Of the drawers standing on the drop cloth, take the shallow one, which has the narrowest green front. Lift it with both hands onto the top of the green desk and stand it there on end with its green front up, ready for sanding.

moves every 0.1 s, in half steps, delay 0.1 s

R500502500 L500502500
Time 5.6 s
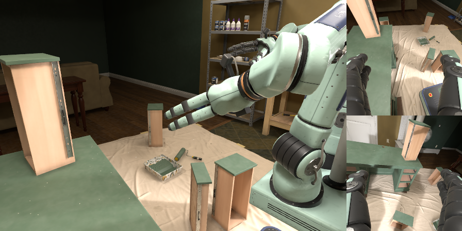C521 R585533540411538476467481592152t500408677i515590678m485590678e722505509 L519551391461554575586493550152t500592677i515409678m485409678e611496396

R498506501t500504500i500497500m500497500 L492514503497504500500t500496500i500504500m500504500
R494510502499502498500t500507500i500493500m500493500 L480534507494510499500t500493500i500508500m500508500
R487518502499504496500t500510500i500490500m500490500 L467560512490518497500t500490500i500510500m500510500
R481528504498506494500t500510500i500490500m500490500 L456580518488524497500t500490500i500510500m500510500
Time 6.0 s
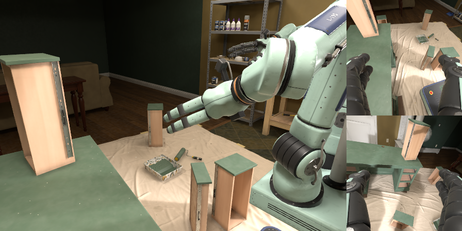C521 R583534540411539477468482593145t500415677i515583679m485583679e721505509 L516558392467557575590494544145t500585677i515417678m485417678e606496393

R474542509497510492500t500509500i500490500m500490500 L449594526483530498500t500491500i500510500m500510500
R467556512497512490500t500507499i500490499m500490499 L446606535482536499500t500493500i500510500m500510500
R462568513497516490500t500506499i500490499m500490499 L447612542481540502500t500494500i500511500m500511500
R459576516498518487500t500506500i500496500m500496500 L449612548481540504500t500494500i500511500m500511500
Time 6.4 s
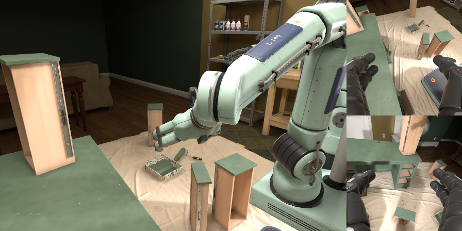C521 R577545542412544483475486596121t500426677i515570678m485570678e715503511 L505579399488566574598497519122t500575677i515430678m485430678e586499387

R462582519496520485500t500507500i500496500m500496500 L454608555480542507500t500493500i500504500m500504500
R461588522496520485500t500499501i500496501m500496501 L456606561480544507500t500493500i500504500m500504500
R461596522498522487500t500509502i500487501m500487501 L459606566482544509500t500499500i500501500m500501500
R462598523498524487500t500499500i500498500m500498500 L462604569484544512500t500496501i500508500m500508500
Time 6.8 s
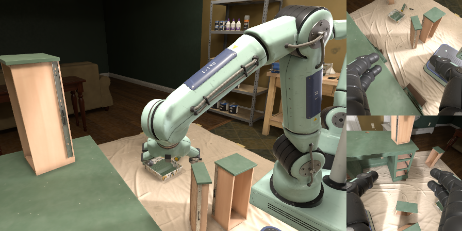C521 R569561546415552493486490598114t500429677i515566678m485566678e707501514 L497600410505574567600501491109t500567677i515436678m485436678e570503385

R468600521498524487500t500503499 L467598572485546514500t500501500i500501500m500501500
R471602522498524487500t500505500i500499500m500499500 L469596576486546515500t500497499
R474602525500526487500t500502499i500503499m500503499 L473592578486546515500t500495499i500502500m500502500
R478602524500526487500i500502500m500502500 L476588581489546516500t500485500i500511500m500511500
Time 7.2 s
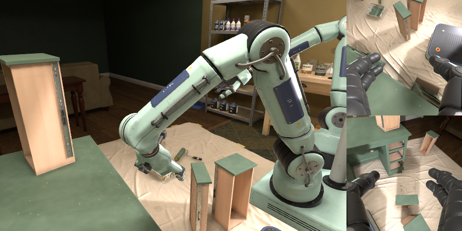C521 R562585552421561508504493600104t500436677i515562678m485562678e690500520 L490623427521582553588508453104t500565677i515439678m485439678e546513389

R484590519500522490500 L482574573492540516500t500499500i500500499m500500499e444534525
R489572516501516494500 L487558560495530514500i500496500m500496500
R494554512500514497500 L492544546496522511500
R493552510502514496500 L492540543496522511500
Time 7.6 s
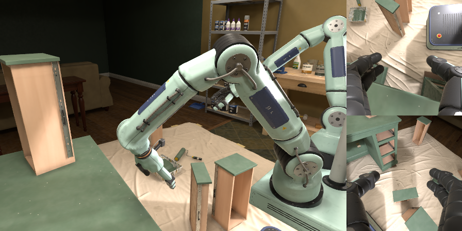C521 R559600556426565518517492598108t500434676i515565678m485565678e681503528 L487636440526586543572513432101t500563677i515439678m485439678e535520395

R490566510501516494500 L490550557497528512500
R487582512501520494500 L490566577496538515500
R489592516501522494500 L494574595496544518500
R489594516502522496500 L496574601496546521500
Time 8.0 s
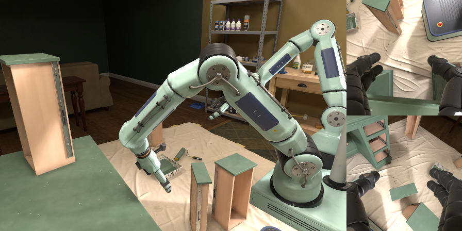C521 R557616559432568528530491595108t500434676i515565678m485565678e668508536 L485649455527590534550517415103t500564677i515438678m485438678e526527404

R491590512503522498500 L500570600498546521500
R493588508503524500500 L502568603498546521500
R491588504501524502500 L506568608500546520500
R491586502502522503500 L511566612501546522500
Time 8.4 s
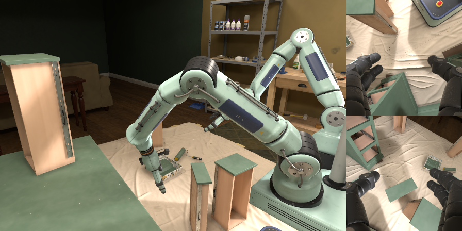C521 R555635561438568540545490588108t500434676i515565678m485565678e651518545 L486664477524594524516521403103t500564677i515438678m485438678e518537419

R492584499502520503500e420564533 L517562612504544522500
R494580495502520506500 L522560613504544522500
R491578492502522509500 L527558612504544522500
R490576487502522509500 L531556614507544522500
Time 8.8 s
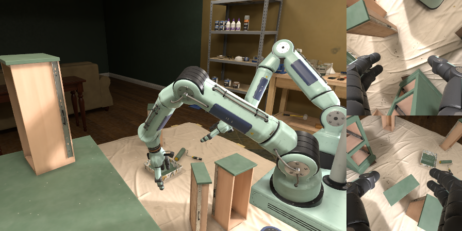C521 R553651561442565549559491580108t500434676i515565678m485565678e635532551 L490677501518597519480523405103t500564677i515438678m485438678e515547438

R490574483502520509500 L535552614508544521500
R490570480500520510500 L540550613508544521500
R492570479498520511500 L547546612508542521500
R491566474500520513500 L551544612510540520500
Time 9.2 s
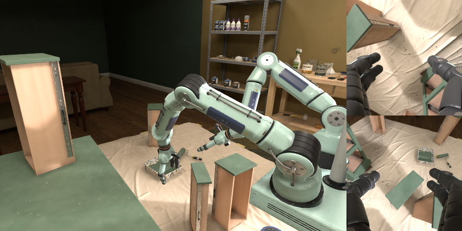C521 R551666557446561557571496571108t500434676i515565678m485565678e618547551 L498687526510597520447522418103t500564677i515438678m485438678e518556456

R494564469500522513500 L554542609510540520500
R494564469498522514500e439578478 L558542607510540520500
R496562468498522514500 L564538605512538519500
R498562464497522512500 L570538603512538519500
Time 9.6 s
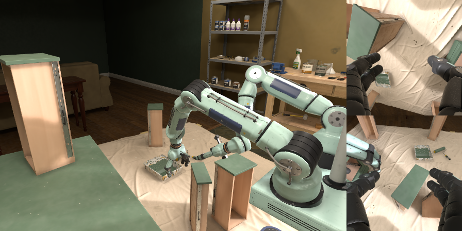C521 R550679551450557565581505558108t500434676i515565678m485565678e605563546 L511696549504597525423519439103t500564677i515438678m485438678e526564473

R499560458498522511500 L574534599513538520500
R502558459498522511500 L578532597514538519500
R503558458497522510500 L581530594513536518500
R504560455497522510500e459564446 L584530592513536518500
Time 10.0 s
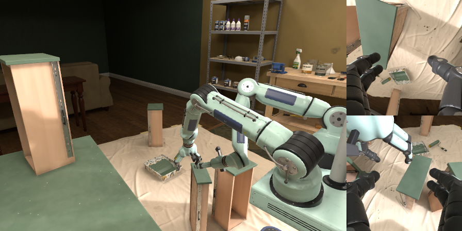C521 R550691543456555572589513544108t500434676i515565678m485565678e594577535 L527702570499594533407512464103t500564677i515438678m485438678e537572487

R506556455498520507500e467560452 L582526583515534516500
R507548460498518504500 L573522568512528513500
R506538468498514504500 L558516551510522510500
R505532474498510501500 L543512538509516508500
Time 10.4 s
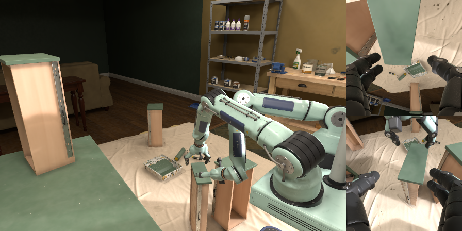C521 R552701534464554576593517532108t500434676i515565678m485565678e588588526 L543707585498591541401505486103t500564677i515438678m485438678e549578497

R504520485498506501500 L525506524506510505500
R502508493
L501502502
hold
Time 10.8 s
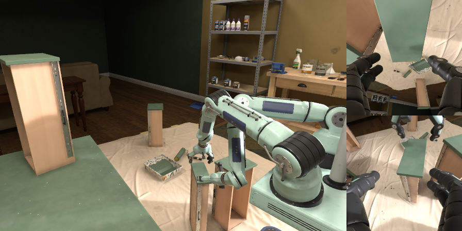C521 R553704532466554577594518529108t500434676i515565678m485565678e587590523 L546707588498590543400503490103t500564677i515438678m485438678e552579499

hold
L499502498
hold
R500504500 L497504500
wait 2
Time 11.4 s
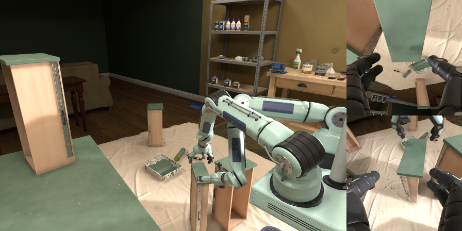C521 R553704532466554577594518529108t500434676i515565678m485565678e587590523 L546708588498590543401503490103t500564677i515438678m485438678e551579499

hold
R494516512 L497510502
R490530523 L495522506
R491544534e508536524 L496534511
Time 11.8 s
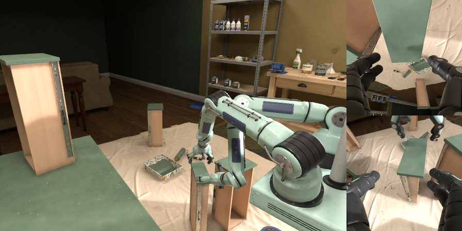C521 R551707535466554577594518529108t500434676i515565678m485565678e587593524 L545710589498590543401503490103t500564677i515438678m485438678e551582499

R493548540 L498538514
R497554542 L498542514
R497550542 L498540511
R498548537 L497536510
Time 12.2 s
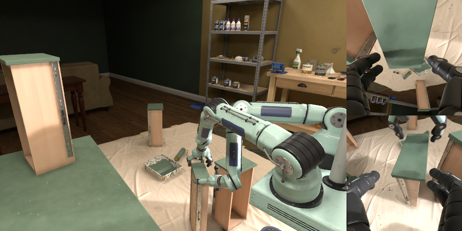C521 R550717543466554577594518529108t500434676i515565678m485565678e590602529 L545718591498590543401503490103t500564677i515438678m485438678e551592500

R497540532e513532520 L500530510
R498532524e513524520 L500526507
R498526521 L500522507
R498522514 L499516506
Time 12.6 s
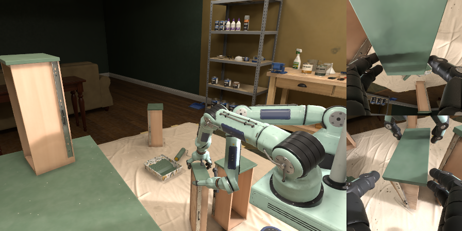C521 R550724549466554577594518529108t500434676i515565678m485565678e591607532 L545723593498590543401503490103t500564677i515438678m485438678e551597500

R500514510 L500510503
L498506501
hold
R500502500
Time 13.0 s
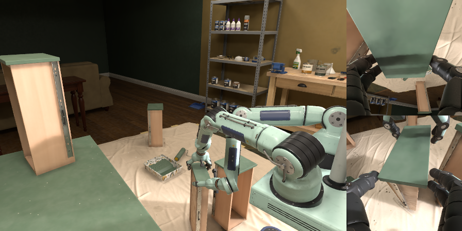C521 R550726550466554577594518529108t500434676i515565678m485565678e592609533 L545724594498590543401503490103t500564677i515438678m485438678e552600500

hold
hold
hold
L501502502
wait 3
Rt500504500i500497500m500497500 Lt500494500i500503500m500503500
Rt500506500i500496500m500496500 Lt500493500i500504500m500504500
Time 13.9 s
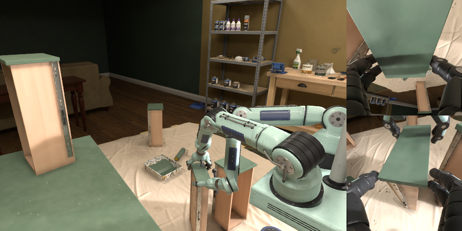C521 R550726550466554577594518529108t500434676i515565678m485565678e592609533 L545724594498590543401503490103t500564677i515438678m485438678e552600500

Ri500496500m500496500 Li500504500m500504500
Ri500496500m500496500 Lt500498500i500504500m500504500
Rt500497500i500496500m500496500 Lt500504500i500504500m500504500
R500502500i500496500m500496500 Li500505500m500505500
Ri500496500m500496500 Li500505500m500499500
Ri500496500m500496500 Li500505500m500499500
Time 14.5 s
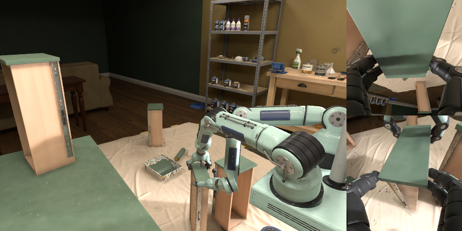C521 R550726550466554577594518529099t500436676i515557678m485557678e592609533 L545724594498590543401503490094t500561677i515446678m485444678e552600500

Ri500495500m500495500 Li500505500
Ri500500499m500495500 Li500505500
Ri500501500m500495500 Li500505500
Rm500495500 Li500500499
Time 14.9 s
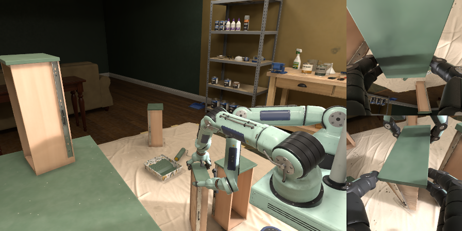C521 R550726551466554577594518529096t500435676i515556678m485553678e592609533 L545724594498590543401503490092t500562677i515451678m485443678e552600500

Rm500495500 Lt500486500i500508499m500508500
Rm500495500 Lt500474498i500517498m500518499
Rm500495500 Lt500466495i500525496m500525497
Rm500495500 L500500500m500525497
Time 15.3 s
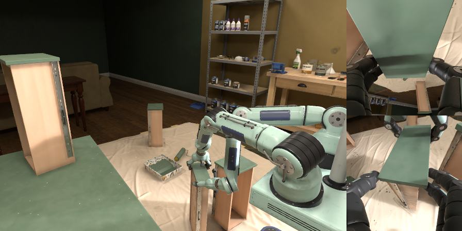C521 R550726551466554577594518529094t500435676i515557678m485546678e592609533 L545725594498590543401503490083t500555677i515454678m485445678e552600500

Rm500495500 Lt500467494i500526495m500528496
Rt500511500i500495500m500496499
Rt500523499i500486499m500487497
Rt500534497i500477498m500478496
Rt500534496i500475498m500474495
Rt500534495i500473497m500471494
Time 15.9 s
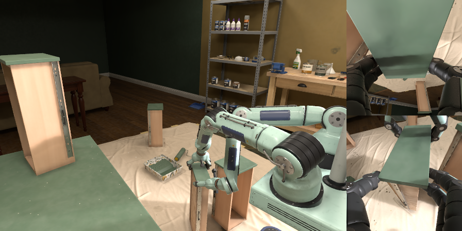C521 R549726550466555577594518529085t500442676i515555678m485545678e592609533 L545725594498590544401502490082t500555677i515454677m485445678e552600500

hold
Rt500532496
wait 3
L500496500
hold
hold
R500498500 L502492499
R500490500e500488500 L502484499e500482500
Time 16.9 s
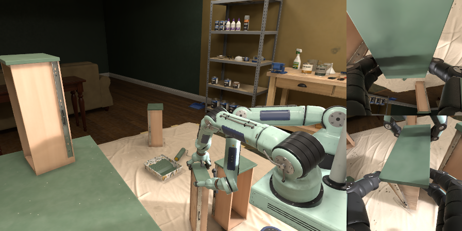C521 R550726551466555577594518529084t500443676i515554678m485546678e592609533 L545725594498590544401503490082t500555677i515454677m485445678e552600501

R500476500e500474500 L500470500e500470500
R500460500e500460500 L500456500e496458498
R500452497e500452500 L500442497e494442499
R500440497e498440501 L500434497e494432499
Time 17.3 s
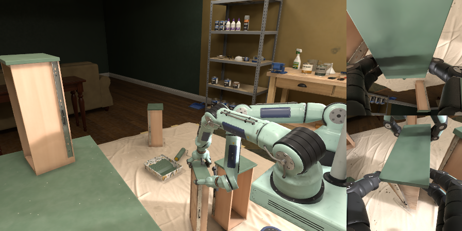C521 R550722551466555577594517529084t500443676i515554678m485546678e592605533 L545720594498590544401503490082t500555677i515454677m485445678e553595501

R500442497e498440501 L500438497e496436498
R500448497e498446501 L500446497e496446498
R500460497e500458500 L502458499e496458498
R500458500e501458502 L502454499e495454496
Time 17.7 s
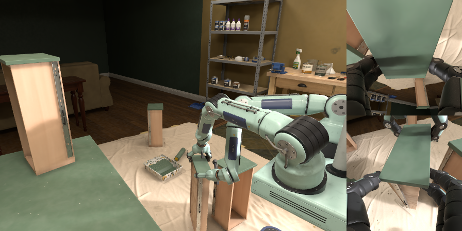C521 R550709551466555577594517529084t500443676i515554678m485546678e592591533 L545707594498590544401503489082t500555677i515454677m485445678e553581501

R502456499e500454500 L502450499e496450498
R500454497501498502500e500454500 L500450497e496450498
R500454497e500454500 L500452497e496450498
R500454497e500452500 L500450497e496450498
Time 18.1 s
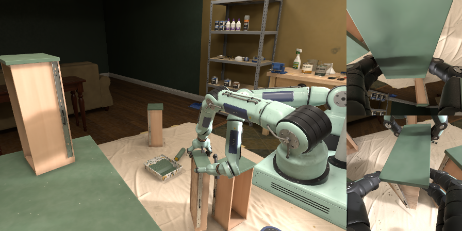C521 R550700550466555577594517529084t500443676i515554678m485546678e592582533 L545698594498590544401503489082t500555677i515454677m485445678e553572501

R502454499e500452500 L502450499e496450498
R502452499e500450500 L502448499e496448498
R502452499e501450502 L502450499e496448498
R500458497e500456500 L500454497e496454498
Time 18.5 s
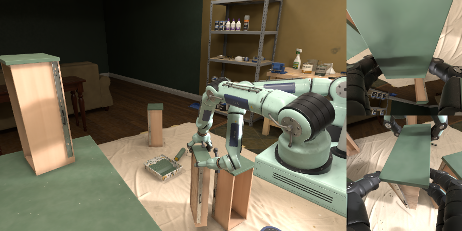C521 R550690551466554577594517529084t500443676i515554678m485546678e592572533 L545688594498590544401503489082t500555677i515454677m485445678e553562501

R500470497e502468499 L500466497e497464500
R500482497e500484500 L500478497e499484498
Re500492500
hold
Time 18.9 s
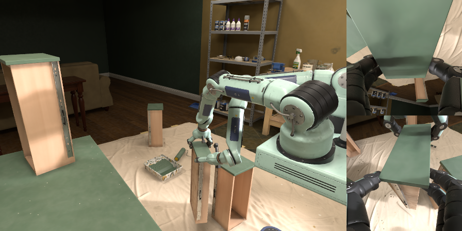C521 R550685550466554577594517529084t500443676i515554678m485546678e592568533 L545683594498590544401503489082t500555677i515454677m485445678e553558501

L502494499498504501500
R500496500
hold
R499488496501496502500 L498484494
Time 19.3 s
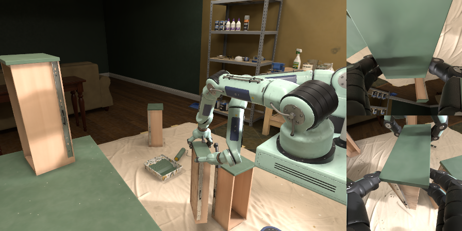C521 R550685551466555577594517529084t500443676i515554678m485546678e592568533 L545683594498590543401502490082t500555677i515454677m485445678e553558501

R499466488501494502500 L493462488499500498500
R496440481501492502500 L486436478500496500500
R490420467501490502500 L478416464498494501500
R486404455500488503500 L471400452498492501500
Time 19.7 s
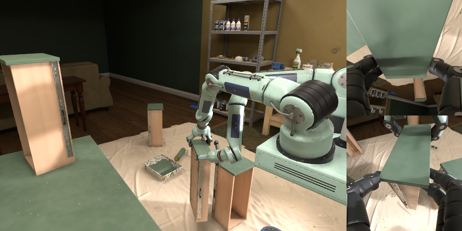C521 R549677548464554576593517532084t500443676i515554678m485546678e591558532 L543675591497590544401503487082t500555677i515454677m485445678e551545500

R482392446501486502500e496406488 L463388440497490500500
R477386440501484502500e502406489 L458382434497490500500
R475384436501484502500e504404482 L456380431497490500500
R472384433501484502500e506402475 L453380428497490500500
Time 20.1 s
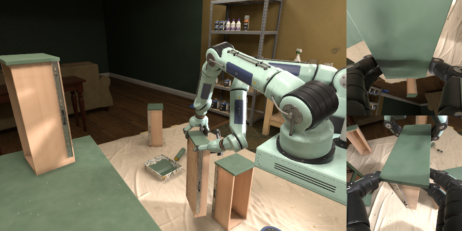C521 R545657538457554572590517540084t500443676i515554678m485546678e591544531 L535655581493590543402503479082t500555677i515454677m485445678e550525494

R473386430501484502500e511402472 L452380423497488500500
R473386430501484502500e518408477 L451382422497488500500
R473386430501482502500 L451384422497488500500
R473388430500482503500 L451384422497486500500
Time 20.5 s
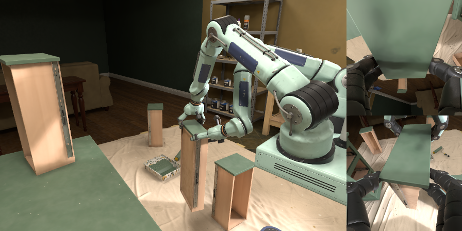C521 R539633524450554568585517549084t500443676i515554678m485546678e593524525 L525631565488590542405503469082t500555676i515454677m485446678e547501480

R473388430500482503500e530420480 L450384420497486500500
R473388430501482502500e532428486 L449386418498486501500
R473392430501480502500e535432486 L450388417497486500500
R473392430500480503500e536436488 L449388416497486500500
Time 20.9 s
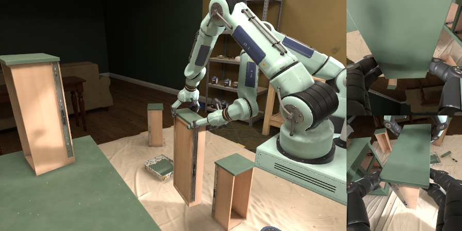C521 R532607507442554560578517560084t500444676i515554678m485546678e600503520 L512605546483590540410502456082t500555677i515454677m485446678e546480454

R473392430500480503500e537442490 L449388416499484498500
R473392430501478502500e537446492 L448390414497484500500
R476396431500478500500e535454494 L450392413497484500500
R474396432498478501500e535458496 L450392413497482500500
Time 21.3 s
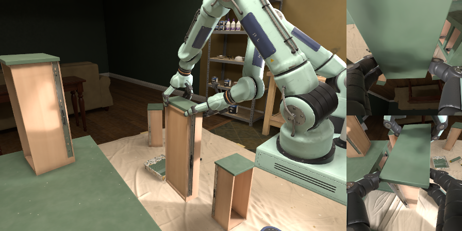C521 R526584492434554552569517570084t500444676i515554678m485546678e607492517 L501582529478590537417503444082t500555677i515454677m485446678e549469433

R474398429500476503500e532464496 L450394410497482500500
R476398431500476503500e529470498 L449396408498482501500
R476400431500474503500e524476499 L449398406498480501500
R476404431500474503500e520480500 L448400404497478500500
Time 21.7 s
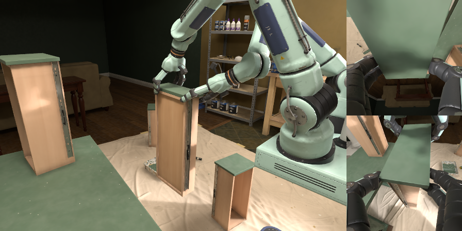C521 R520563477427555541558517580084t500444676i515554678m485546678e613486516 L490561510472590534426503433082t500555677i515454677m485446678e556463416

R474406432500472503500e516484501 L448402401497478500500
R473408430498472501500e510490500 L449406398497478500500
R474412429498472501500e504496499 L449408396497476500500
R474416429500470503500 L450414393497476500500
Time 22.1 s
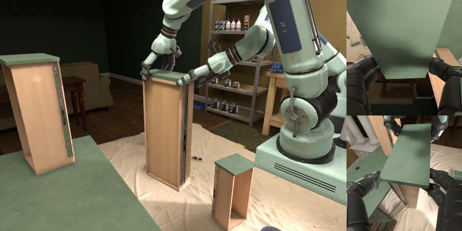C521 R514546464422555530545517588084t500444676i515554678m485546678e615483515 L480544491467590529438503422082t500555677i515454677m485446678e560461406

R474422429500468503500 L450418390498474501500
R473428428500468503500e488510497 L452424386498472501500
R471434424500468503500e481518494 L454430382497472500500
R470440423497466502500e476522491 L453438378497472500500
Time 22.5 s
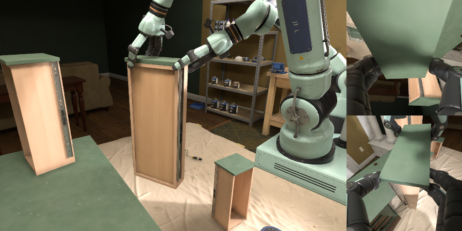C521 R508529448417555513526516595084t500444676i515554678m485546678e614484514 L469527468462590522455503411082t500555677i515454677m485446678e565460397

R470448423497466502500e472526489 L454446375497472500500
R468458421500464503500e465530484 L457454372497470500500
R467470420500464503500e463534478 L459464368498470501500
R466480415497464502500e458540471 L459474366498470501500
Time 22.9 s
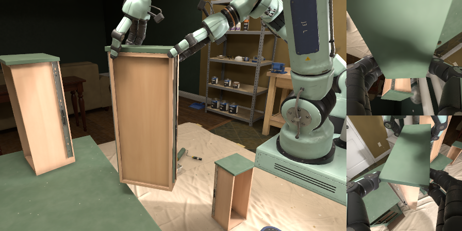C521 R501518431417555494504516599084t500444676i515554678m485546678e608489509 L459516441459590513477503403082t500555677i515454677m485446678e567461392

R465488414497466502500e456546465 L463484363497470500500
R464498412497466502500e455548456 L464494365497472500500
R463508410497468502500e456552448 L467504365497474500500
R462516409497468502500 L467512365497474500500
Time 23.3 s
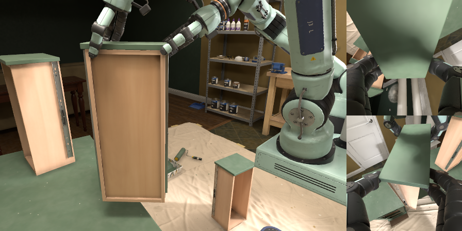C521 R492516410421555472478517596084t500444676i515554678m485546678e597501497 L448514408457590502503503400082t500555677i515454677m485446678e565462390

R460524407497470502500 L468518364497474500500
R461530412497472502500 L470524373498478501500
R466534421497476502500 L474526389498482501500
R474532435500480503500 L482526409497486500500
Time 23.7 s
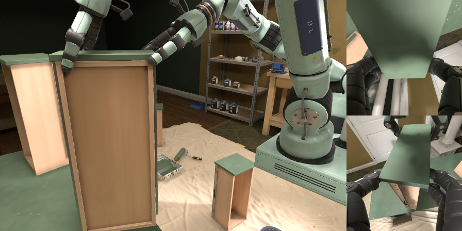C521 R484520392428555459461517591084t500444676i515554678m485546678e591509485 L442518383457590494520503402082t500555676i515454677m485446678e560463391

R480530450498484501500 L487524430497488500500
R485528464497488502500 L492522449498492501500
R492524479497490502500 L496520468498496501500
R496518491 L500512483
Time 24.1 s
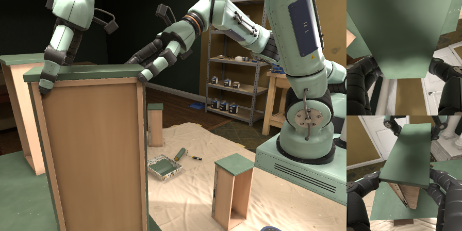C521 R479528380433555450451517585084t500444676i515554678m485546678e589518470 L437526366458590488532503405082t500555676i515454677m485446678e554466392

R502508499498496501500 L504504495499500498500
L504496499499502498500
hold
hold
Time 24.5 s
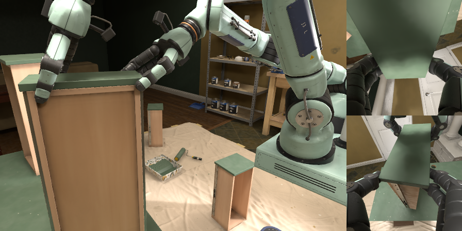C521 R478530379434555449449517584084t500444676i515554678m485546678e589519469 L437528364458590487533502406082t500555677i515454677m485446678e553467393

L506494501
R504504502 L507500502
R504508502 L505504504
R504510502 L505506504
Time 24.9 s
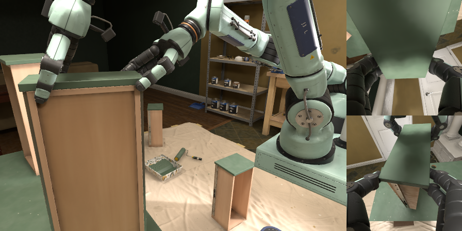C521 R478531379434555449449517584084t500444676i515554678m485546678e589520470 L437528364458590487533502406082t500555677i515454677m485446678e553467393

R504508502 L504506502
R504508502 L506506501
R504508502 L507506502
R505510504 L507506502
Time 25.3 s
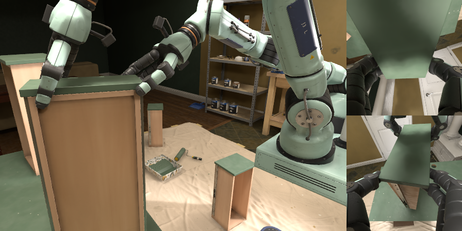C521 R478533379433555449449517585084t500444676i515554678m485546678e588521471 L437531364458590487533502406082t500555677i515454677m485446678e553467392

R505510504 L505506504
R503498500 L504494502
hold
hold
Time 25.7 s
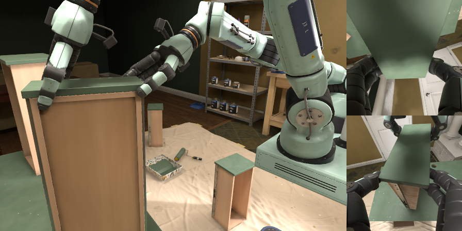C521 R478533379433555449449517585084t500444676i515554678m485546678e588521471 L437531364458590487533502406082t500555676i515454677m485445678e553467393

hold
hold
hold
R503502500t500516499i500487499m500484498 L503502500502500499500t500484499i500513499m500514500
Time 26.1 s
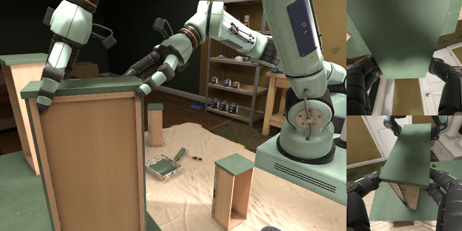C521 R478533379433555449450517585084t500444676i515554678m485546678e588521471 L437531364458590487533502406082t500555676i515454677m485445678e553467392

Rt500501500i500500501m500499500 L504502502t500501500i500501500m500501500
R504504502t500499500i500501500m500501500 Li500499500m500499500
R503506500500500500500 L504504502
Rt500499500i500500499m500499500 Lt500499500m500499500
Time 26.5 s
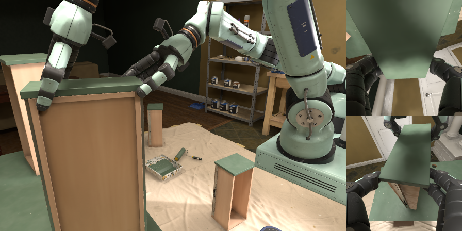C521 R478534379434554449449517584088t500442676i515556679m485548678e588521472 L437531364458590487534502406087t500557676i515452678m485444678e553467393

Ri500501500m500501500 Lt500500501i500499500m500499500
Rt500495500i500505500m500504500 L503502500t500504500i500496500m500496500
Rt500493500i500508500m500513500 Lt500508500i500488500m500491500
R501502502t500491501i500510500m500516500 Lt500510500i500482500m500489500
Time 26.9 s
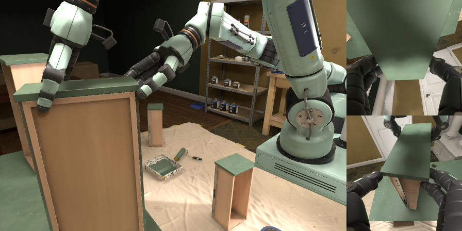C521 R478534379433554449449517584090t500440676i515557678m485549678e588521472 L437532364459590488533502406090t500559677i515449678m485442678e553467393

Rt500490501i500511500m500516500 Lt500510500i500483500m500489500
Rt500491501i500510500m500512500 Lt500506500i500491500m500494500
Rt500495500i500506500 Lt500502500m500498500
Rt500499500i500501500 Lm500501500
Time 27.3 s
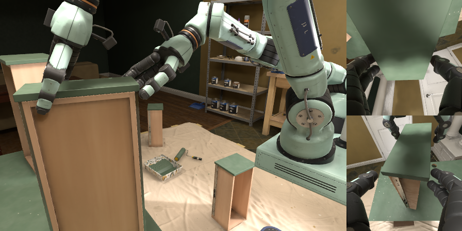C521 R478534379433554449449517584120t500427677i515571679m485569679e588521472 L437532364459590488533503406117t500570677i515431678m485430678e553467392

Lm500502500
hold
R501500502 L500500500
R508490504 L503494500
R518478507 L507486502
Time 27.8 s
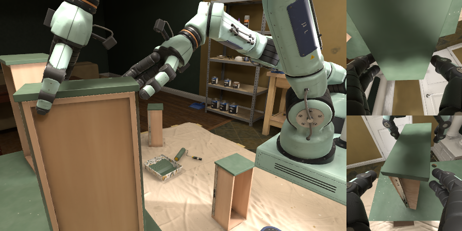C521 R478534379433554449449517584121t500427677i515571679m485570679e588520473 L437532364459590488533503406116t500570677i515431678m485431678e553467392

R530466510 L511474504
R538456514 L515466506
R544446515 L520462507
R548442517 L526460508
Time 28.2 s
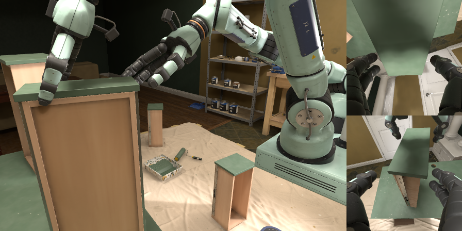C521 R485526381433554449449517585121t500427677i515571679m485570679e590513480 L440526365459590488533502406116t500570677i515431678m485431678e556465391

R552438516 L532458509
R552436519 L537458512500500500500
R552436519 L542460513
R550438517 L548460514
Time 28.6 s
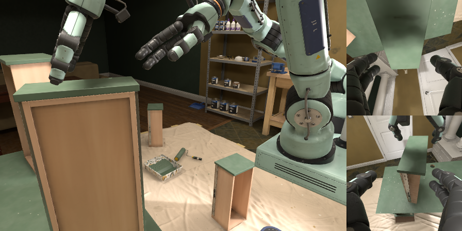C521 R495512385433554449449517585121t500427677i515571679m485570679e594504487 L446517367458590488533503406116t500570677i515431678m485431678e565463388

R544446515 L549466516
R537456512e514478515 L548474514
R526470508e510486510 L538482514
R516480505 L529488508
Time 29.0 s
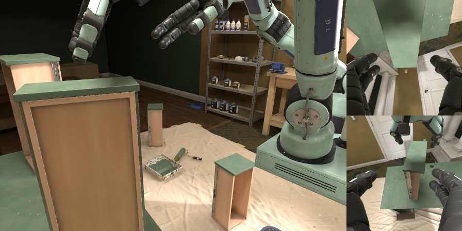C521 R504501388433554449449517584121t500427677i515571679m485570679e598498491 L457509370458590488533503406116t500570677i515431678m485431678e574461383

R508490504 L516496505
hold
hold
hold
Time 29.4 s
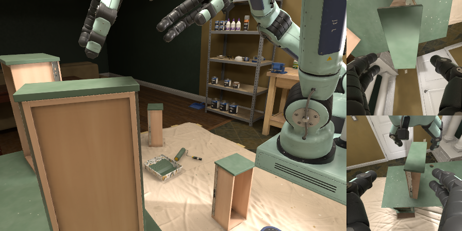C521 R506499389433554449449517584121t500427677i515571679m485570679e598497491 L460508371458590488533503406116t500570677i515431678m485431678e576460382

hold
hold
L500504500
hold
hold
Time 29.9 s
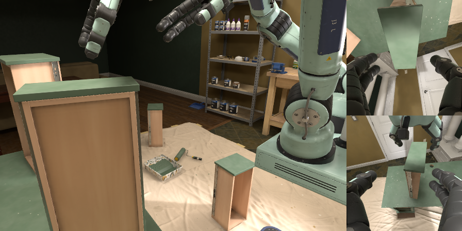C521 R506499389433554449449517584121t500427677i515571679m485570679e598497491 L459509371458590488533503406116t500570677i515431678m485431678e576460382

hold
hold
hold
hold
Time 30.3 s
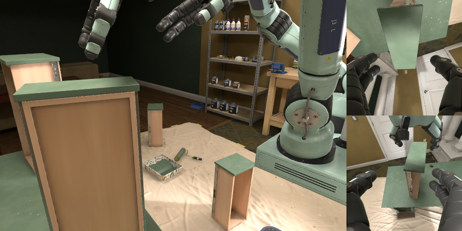C521 R506499389433554449449517584121t500427677i515571679m485570679e598497491 L459509371458590488533503406116t500570677i515431678m485431678e576460382

hold
hold
hold
hold
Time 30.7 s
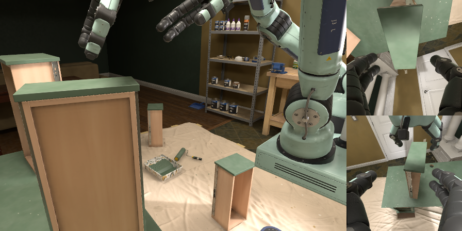C521 R506499389433554449449517584121t500427677i515571679m485570679e598497491 L459509371458590488533503406116t500570677i515431678m485431678e576460382

done
